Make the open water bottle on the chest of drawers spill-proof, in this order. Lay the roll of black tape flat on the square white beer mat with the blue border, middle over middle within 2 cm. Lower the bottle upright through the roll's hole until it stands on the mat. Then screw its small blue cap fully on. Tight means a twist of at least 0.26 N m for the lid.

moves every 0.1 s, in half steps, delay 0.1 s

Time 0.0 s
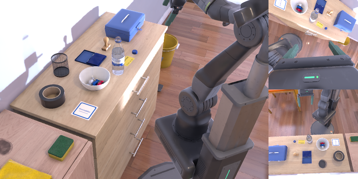C542 R539654541472593523496474597110e593609443

hold
R494502502
R486506501
R468512501498498502500
R448520502496496504500
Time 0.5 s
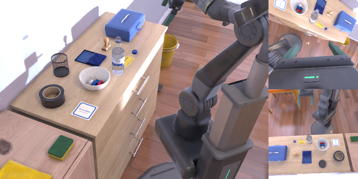C542 R537655541472593523496474597110e593608444

R430530501494496506500
R414536499494494508500
R404540494494494508500
R400544492494494508500
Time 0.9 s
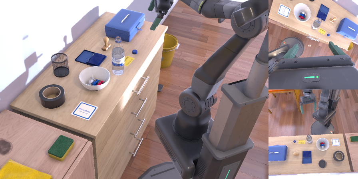C542 R521662541467593518493478597110e592606452

R400546486494494508500
R403548482494494510491
R405548476494494510500
R405548472494494508482
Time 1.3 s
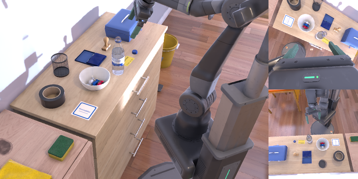C542 R500672538461591512490483598110e586604462

R407548469494494508500
R409550467492494510475
R411552463492494510500
R413552459494494510491
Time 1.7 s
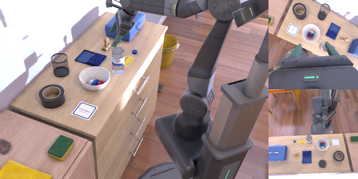C542 R480682531456590506487487598084e576603471

R416552453494494510500
R418552451494494508491
R418552451494494508500
R420554451492494510493
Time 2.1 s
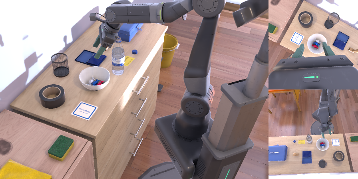C542 R462694521452588500483491598066e564603476

R422554451492494510500
R422556451494494510497
R422558451494492510500
R424558451494492508500
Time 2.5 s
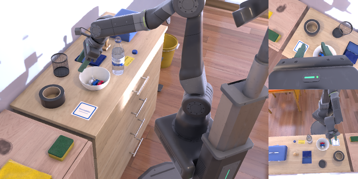C542 R445706510446584493479495598056e549606479

R428560455492494508500
R431562459492494510500
R439560466494496508500
R451554472496496506500
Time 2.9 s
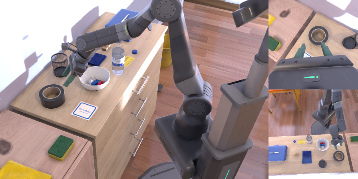C542 R429720501443581486475499597056e531611481

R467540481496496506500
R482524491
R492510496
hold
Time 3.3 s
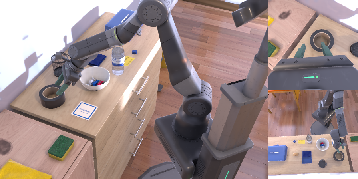C542 R422727497441579483473500596056e521616482

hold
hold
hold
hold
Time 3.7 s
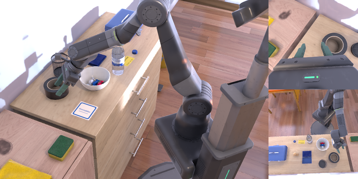C542 R422728497441579483473500596056e520617482

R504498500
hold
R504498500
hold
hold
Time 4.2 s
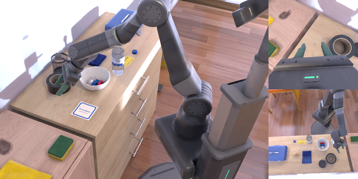C542 R423728497441579483473500596056e521616482

R499504520
R498514542
R495526570
R491536584500500502494
R481554575
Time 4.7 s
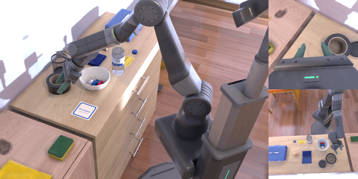C542 R422731505441579483473500596056e517619486

R476566553500500500490
R477556523
R486538503
R492518496
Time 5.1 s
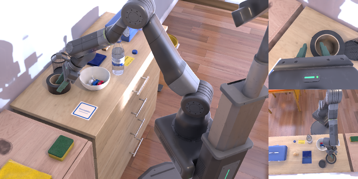C542 R417743517441579483473500596046e507627495

R498508498
R500502498
hold
R502498498500500500460
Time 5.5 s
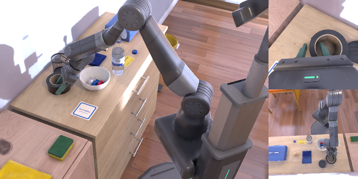C542 R416746517441579483473500596046e505629496

R502500500500500500460
R502500500500500500460
hold
R502496498500500500475
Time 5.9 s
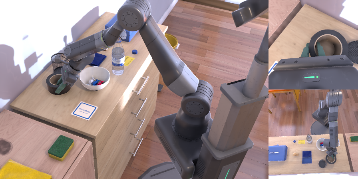C542 R415746517441579483473500596024e505630496

hold
R502496498500500502500
hold
hold
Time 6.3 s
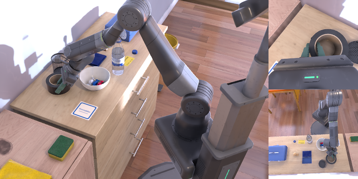C542 R415746517440579483473500596024e505630496

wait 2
R504490498
R506480492
R509464480
R513454466502498500500
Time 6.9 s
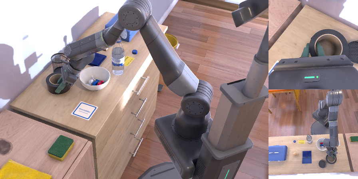C542 R416745516440578483473500596024e506629495

R524454445
R535462425500496500500
R547474414
R557486412500496500500
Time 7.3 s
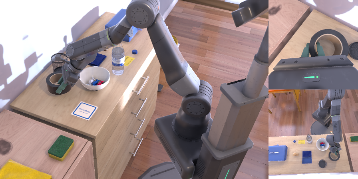C542 R420736505441579482472500596024e513622488

R571494419
R581498427500496500500
R588504441500496500500
R588508453500496500500
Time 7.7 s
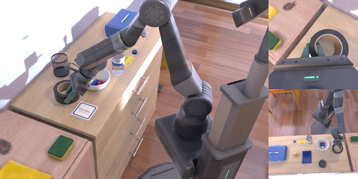C542 R434735488441579481470500595024e524615480

R579512467
R565516474500498500500
R543516484
R524510493500498500500
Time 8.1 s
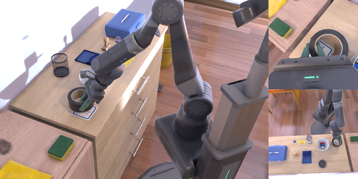C542 R451738480441578480468500595024e532611477

R512504498
hold
hold
hold
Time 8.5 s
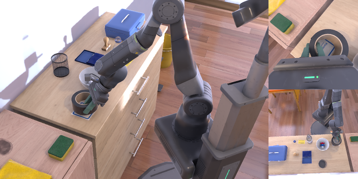C542 R454739478442579479467501594024e532611477

R500514498
R500528494
R498532496
R500522498
R502512498
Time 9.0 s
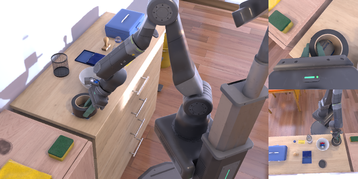C542 R453744478442579479467500594024e527613478

hold
R502500498500500502500
hold
hold
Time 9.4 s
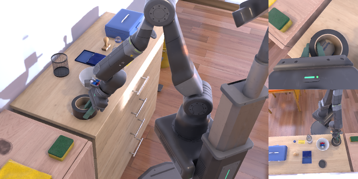C542 R453746477442579480467499594024e525614479

R500500500498500500526
hold
hold
hold
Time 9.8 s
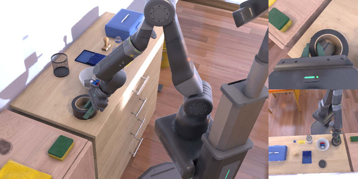C542 R453746477442579480467500594024e525614479

hold
hold
hold
hold
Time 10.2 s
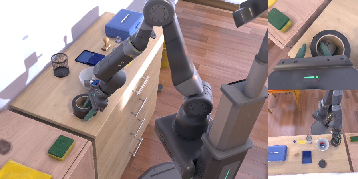C542 R453746477442579480467500594050e525614479

R506490502
R510480502
R518460507
R525444515500502500500
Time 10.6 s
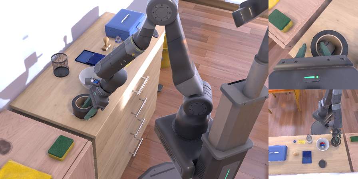C542 R454743478442578479467500594050e527613479

R533428527500506500500
R538424541500510500500
R542428558500512500500
R543434572502516500500
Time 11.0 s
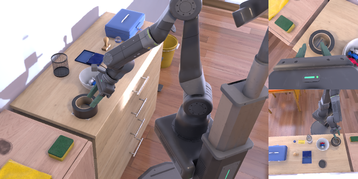C542 R461728485441578482472500596050e545606477

R543442582502520500500
R545446586500522500503
R543450590500522500500
R543450592500522500500
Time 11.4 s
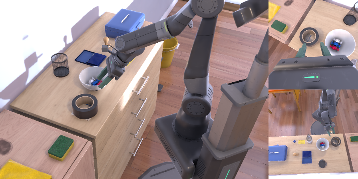C542 R471716502439578491486500599050e562603476

R543450594500522500500
R545450594502522500500
R545452592502522500500
R545452592500522500500
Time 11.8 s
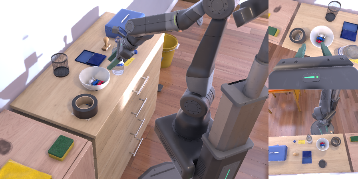C542 R480705521438578501501500600053e572603473

R543452594500522498500
R543452594500522498500
R539454592502522500500
R537460589502520500503
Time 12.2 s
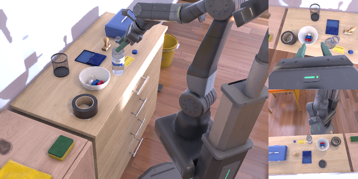C542 R489695541439579510517501598053e575603471

R529468579500518500500
R522476567500516500500
R512486546502510500500
R507494526502506500500
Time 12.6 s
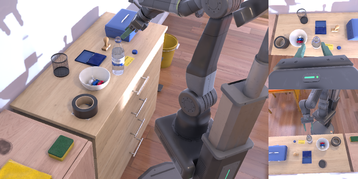C542 R495689556441579518529500596056e573603473

R504498510
R502498502
hold
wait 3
R500500500
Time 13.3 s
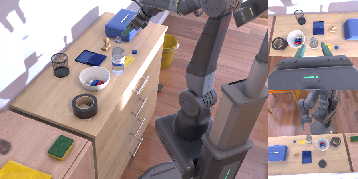C542 R495688559441578519531500595056e572603474

R498500500
hold
R500500498
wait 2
R490516504
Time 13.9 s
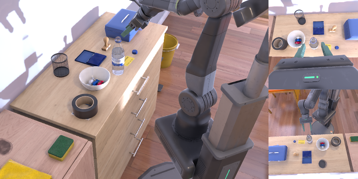C542 R495688559441578519531500595056e572603474

R478534507500500500495
R466550511
R462554511
R466548511
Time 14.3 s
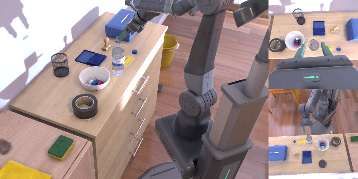C542 R490696560441579519531500595053e567603479

R476534507500500500495
R488516504
R496504500500500500495
hold
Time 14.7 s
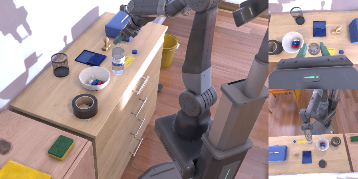C542 R485703562441579519531500595041e561604485

R502500500500500500495
hold
R502498500500500500495
R502498498
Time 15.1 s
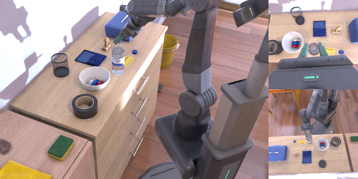C542 R485703562441579519531500595031e561604485

R502498498500500500495
hold
R500500500500500500495
hold
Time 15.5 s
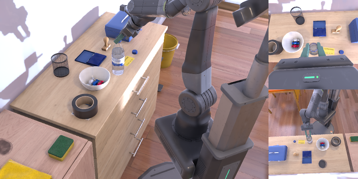C542 R485703562441579519531500595027e561604485

hold
hold
R502494498
R500484498
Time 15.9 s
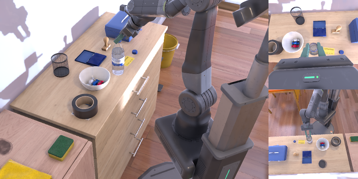C542 R485703562441579519531500595027e561604485

R500464498
R498446496500498502500
R497426486502494502500
R491416476502488500500
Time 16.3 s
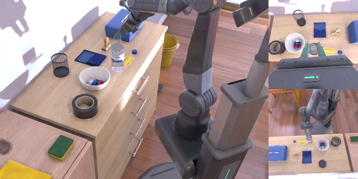C542 R485695561441579518530500595027e563603483

R484418459500484500500
R474428445500480500500
R467442429502478502500
R461458416502476502500
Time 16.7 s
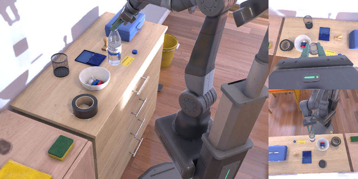C542 R480679552440579511518500598027e569603476

R457474408500476500500
R455486406500476500500
R456496404500474500500
R456504404500474500500
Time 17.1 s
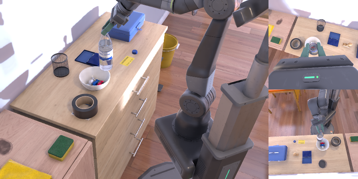C542 R471674532439579501500499600027e573603472

R456510404500476500500
R458514404498476502500
R458516404498476500500
R457518408500476500500
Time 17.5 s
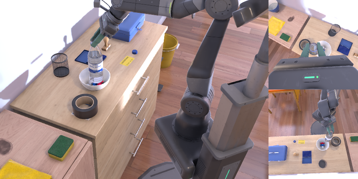C542 R461677512440579489482500598027e573603472

R459522414500480500500
R467526423500484502500
R474528441500488502500
R484526459498492500500
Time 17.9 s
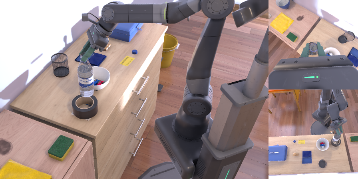C542 R453682494442579481469499595027e569603473

R491520478
R496512488
R500504496
hold
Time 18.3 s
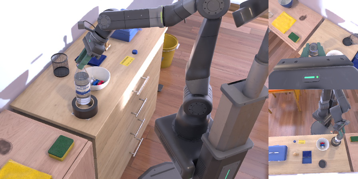C542 R450687489443579479466500594027e565603474

hold
hold
hold
R504496502
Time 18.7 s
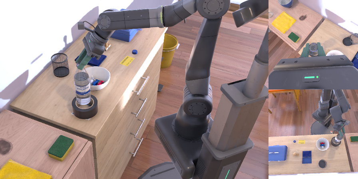C542 R450687489443579479467500594027e565603474

hold
R504496502
R504496502
hold
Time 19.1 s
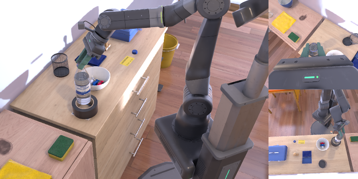C542 R451687490443579479467500594027e565603474

hold
R502510500
R504522502
R504534502
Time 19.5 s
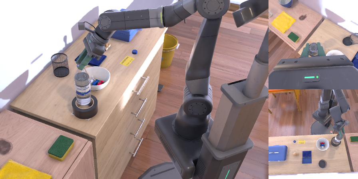C542 R451688490443579479467500594027e565603474

R504540502
R502544500
R504544500
R502534500
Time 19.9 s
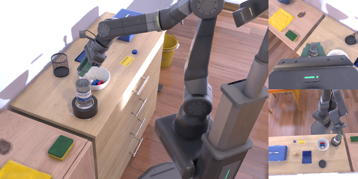C542 R451698490442579480467500594027e561603475

R504524500
R504510500
hold
hold
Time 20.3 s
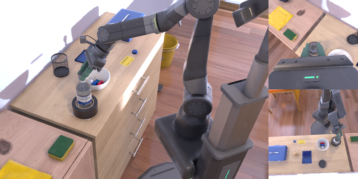C542 R451702490442579479467500594027e558604475

hold
R502502500500500500528
hold
hold
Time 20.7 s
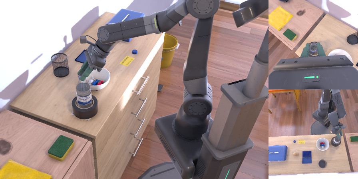C542 R451702490442579479467500594027e558604475

hold
hold
hold
hold
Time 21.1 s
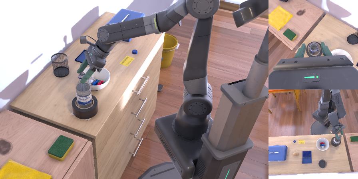C542 R451702490442579479467500594055e558604475

hold
hold
hold
R506490502
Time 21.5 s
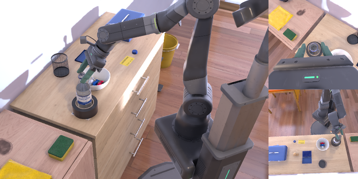C542 R451702490442579479467500594055e558604475

R514482507
R526470513504498500500
R535464521506494500500
R543464532512488500500
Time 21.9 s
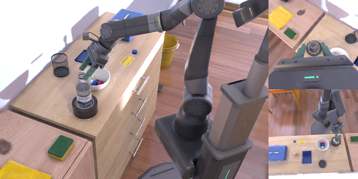C542 R454698492443579480465499594055e562603475

R544474542516482499500
R542490550522476497500
R536504557526474497500
R532512559526472497500
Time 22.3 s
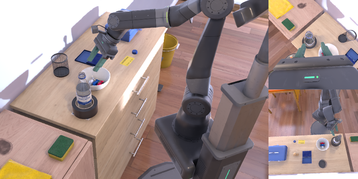C542 R463694501446582483452487587055e569603474

R530518561526472497500
R530520561526470497500
R532522561526470497500
R530522561524470495500
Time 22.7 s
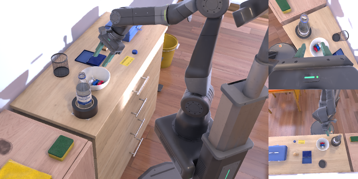C542 R470698514451586488435473571055e567603475

R530522561524470495500
R530520561524470495500
R532520561524470495500
R530520561524470493500
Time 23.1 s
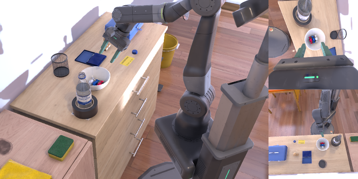C542 R476702527456590493420465549055e563603478

R530520561524468493500
R530520559522468493500
R532520561522468493500
R532520561522468491500
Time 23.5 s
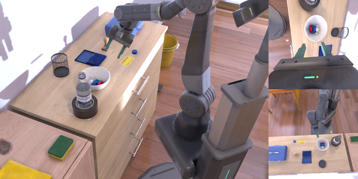C542 R482707540461592499410463522055e559604482

R532520561522468491500
R530520559520468491500
R530520559520468491500
R530520559518468491500
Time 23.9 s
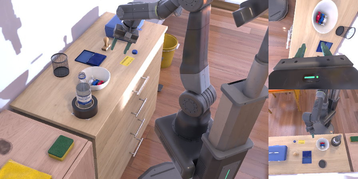C542 R488711553467594504406467494055e555605488

R532518561518468489500
R530518561518468489500
R530520559518468489500
R532522559518468489500
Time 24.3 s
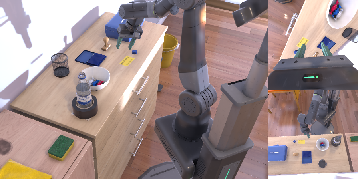C542 R495716566473596510408477468055e552607494

R530520559519466487500
R530520559517466487500
R530522559517468487500
R530524559517468487500
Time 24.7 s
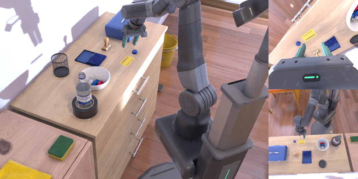C542 R501720579479597515418491444055e548610502

R528524557515468485500
R526526557515466485500
R526530555515466485500
R522534553513468484500
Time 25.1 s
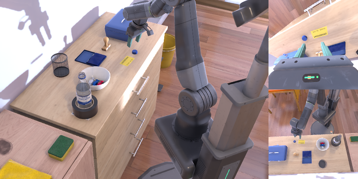C542 R506726592485597521434506425055e545613510

R520536547513470484500
R515534539511474486500
R511528528508478488500
R507520518506484492500
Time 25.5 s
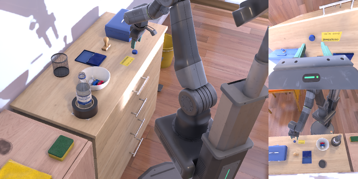C542 R510734601490596526453518414055e542618519

R504512508504490496500
R502506502
hold
hold
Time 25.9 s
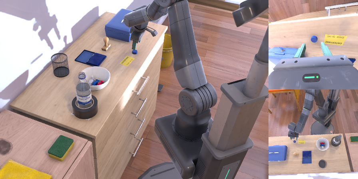C542 R511737604491596528459522411055e540620522

hold
hold
hold
R500498496
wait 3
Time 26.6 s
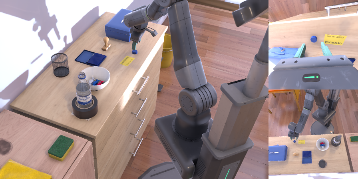C542 R510737603491596528459522411055e540620521

R500504502496496498500
R498510504492492496500
R498518506488486494500
R498524508484482491496
R498530508480480491500
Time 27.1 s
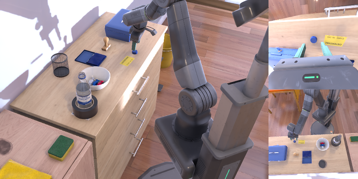C542 R510739604492597522465518408055e539622525

R498532506478478491492
R500530502478478489500
R502528500480482491490
R502524498488488494500
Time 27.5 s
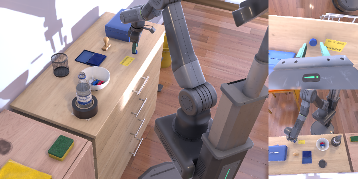C542 R509745606497600506481506402047e535629533

R502518498494494498500
R500512498
R502506500
R502504498
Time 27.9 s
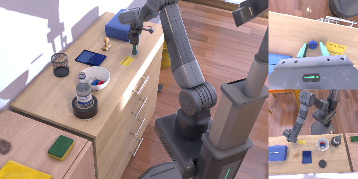C542 R509750606500600500486500401044e533633537

hold
R500500498500500500460
R500498500500498500460
R500500500500500500460
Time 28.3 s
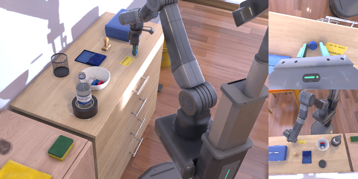C542 R510751606500600500486500401044e533634537

R502500498500500500462
hold
hold
hold
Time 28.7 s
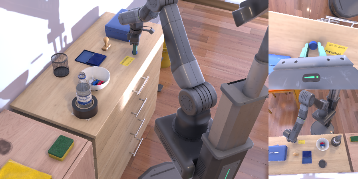C542 R509751606500600500487500401031e533634537

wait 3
R500492498500498500500
R500482496500496500500
R498466494500490500500
R496454490500482500500
R493444482500474500500
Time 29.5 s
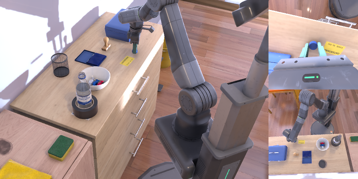C542 R509747605500600500491500400031e533632536

R489440472500470500500
R481444461500466500500
R478450451500462500500
R474460445500462500500
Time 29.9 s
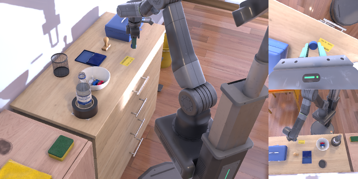C542 R507735600500600500512500401031e535626528

R472466439500462500500
R470470437500462500500
R470470437500462500500
R470472437500464500500
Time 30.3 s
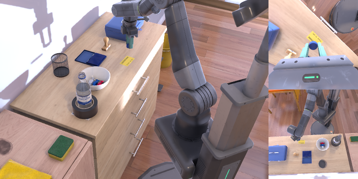C542 R500728588500600500540500408031e536619518

R470472437498464500500
R470472435498462500500
R470472437500462500500
R470472435500462500500
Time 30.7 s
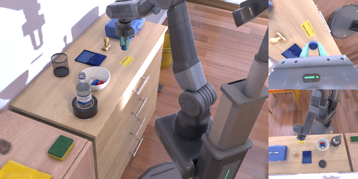C542 R494722574501600500563500423031e537615508

R470472437500462502500
R470472437498462502500
R470472437498464500500
R470472435500464500500
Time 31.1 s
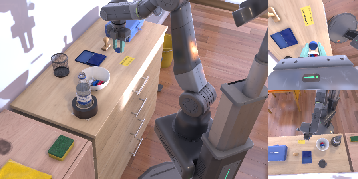C542 R487717561500600500582500443031e539612499

R472474435500462500500
R472472437500462500500
R470472437498462500500
R470472437498462500500
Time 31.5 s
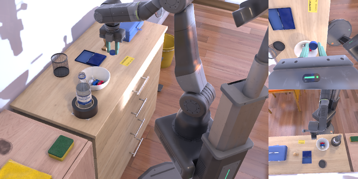C542 R481711547501600501595500468031e541609492

R470472437500462502500
R470472437500462502500
R472472437500464500500
R470472437498464500500
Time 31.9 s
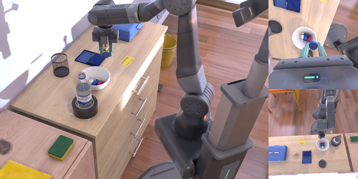C542 R474705534500600501600500496031e543608486

R470472437498462500500
R470472437500462500500
R472472437500462500500
R472472437498462500500
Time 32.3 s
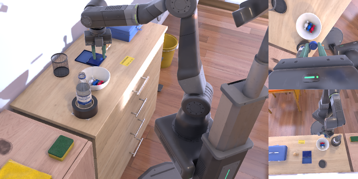C542 R467699520501600501597499524031e544607481

R470474439498462500500
R470476439498464502500
R470476437500464502500
R472482439500466500500
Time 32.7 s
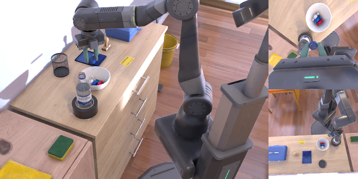C542 R460694507501600500587499550031e543607477

R474492441500468500500
R478506451498476500500
R482512459498484500500
R489514474500490500500
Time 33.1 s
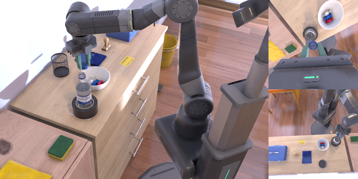C542 R454692494501600500573499568031e541607474

R495512486
R500506494
R500500498498500502500
R502498500
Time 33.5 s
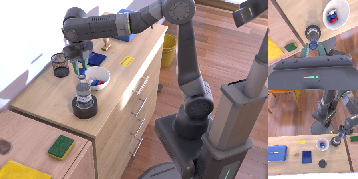C542 R452695490501600501570499571031e539608473

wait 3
R502500502
hold
hold
R502498502
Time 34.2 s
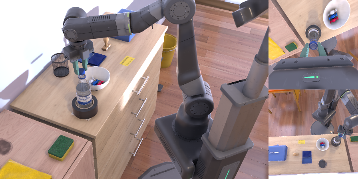C542 R452695491500600500570500571031e539608473

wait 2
R504504500
R506508500
R504510502
R502510502
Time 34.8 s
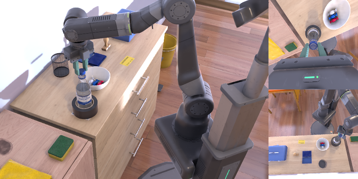C542 R453696491500600500570500571031e539608473

R502512500
R504512500
R502508500
hold
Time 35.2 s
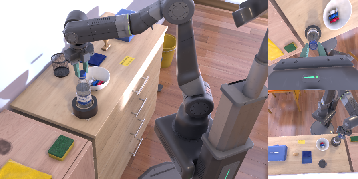C542 R453698491500600500570500571031e538608473

hold
R502504500500528500500
R502506500500558500500
R502508502500584500500
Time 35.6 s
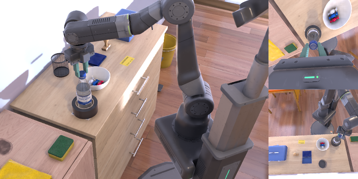C542 R453698491500600500575500566031e538608473

R502510502500602500500
R502510500500612500500
R502512500500614500500
R502514500500614500500
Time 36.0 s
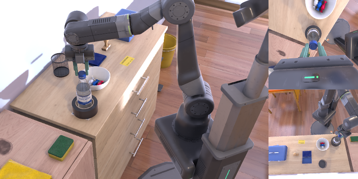C542 R453699491500600500600500503031e538608473

R502516500500614500500
R502516500500614498500
R502518500500614498500
R500520500500614500500
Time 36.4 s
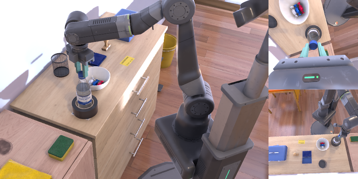C542 R453699491500600500570500428031e538608473

R502520502500614500500
R500522502500614498500
R500524502500614498500
R500526502500614500500
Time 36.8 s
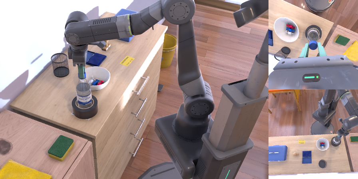C542 R453699491500600500495500400031e538608473

R502526502500614500500
R500528502500614498500
R500530502500614498500
R500532502500616498500
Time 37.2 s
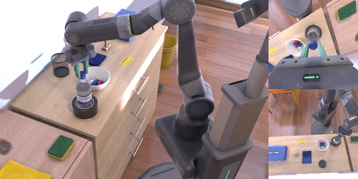C542 R453699491500600500423500436031e538608473

R502532502500616498500
R502534502500614498500
R502536502500612498500
R502538502500602498500
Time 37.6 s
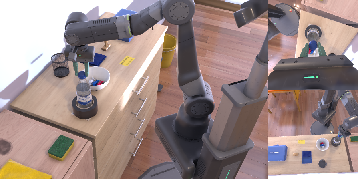C542 R453699490500600500401500514031e538608473

R502538502500588498500
R502538502500572498500
R502540502500560498500
R502540502500548498500
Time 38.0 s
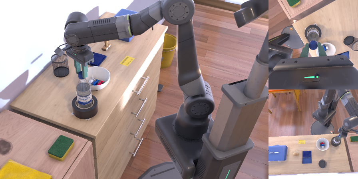C542 R453699491500600500429500570031e537608473

R502540502500538498500
R502540502500524498500
hold
hold
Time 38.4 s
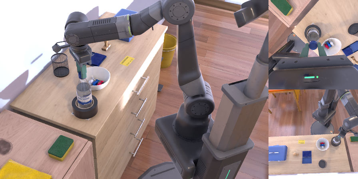C542 R453699491500600500449499586031e537608473

R500530500
R500522500
R500512500
R502504502500502500524
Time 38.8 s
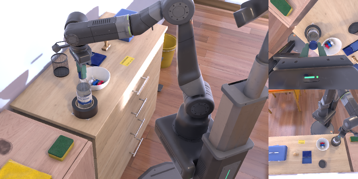C542 R453699491500600500450500587031e537609473

hold
hold
hold
R502502500
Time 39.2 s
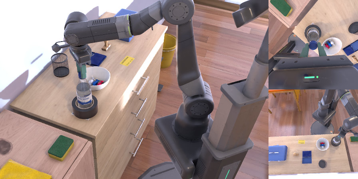C542 R453699491500600500451500587031e538608473

R502500500
R502496500
R502484502
R502468500500500502504
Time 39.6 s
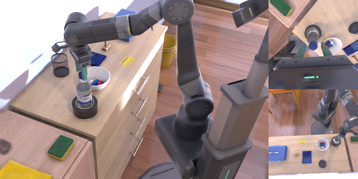C542 R453699491500600500451500587055e538608473

R508450500500500510500
R516442499501500518503
R534444495503500526500
R548452492505500530500
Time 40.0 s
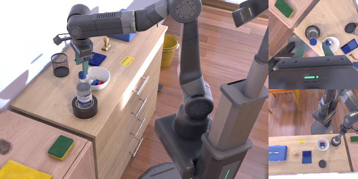C542 R454690491494600501451496587062e545606473

R554460492505500530500
R550468494505500526503
R538476495503500520500
R526484497501500514500
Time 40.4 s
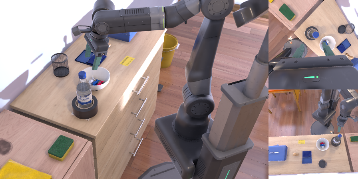C542 R464681489473596504453483587065e569603473

R512492500
R504498500
R500502500500500500500
hold
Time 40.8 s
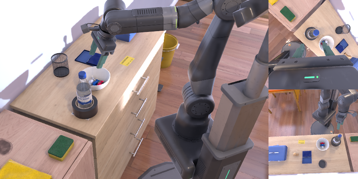C542 R468679489467594505454479586065e576603473

R502500502
hold
hold
hold
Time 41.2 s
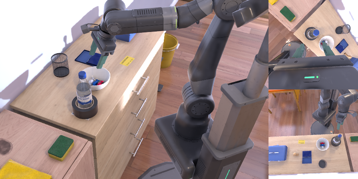C542 R468679489466594505454479586065e576603473

hold
hold
hold
hold
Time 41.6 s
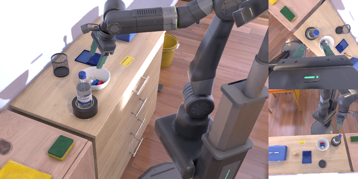C542 R468679489466594505454479586065e576603473

done
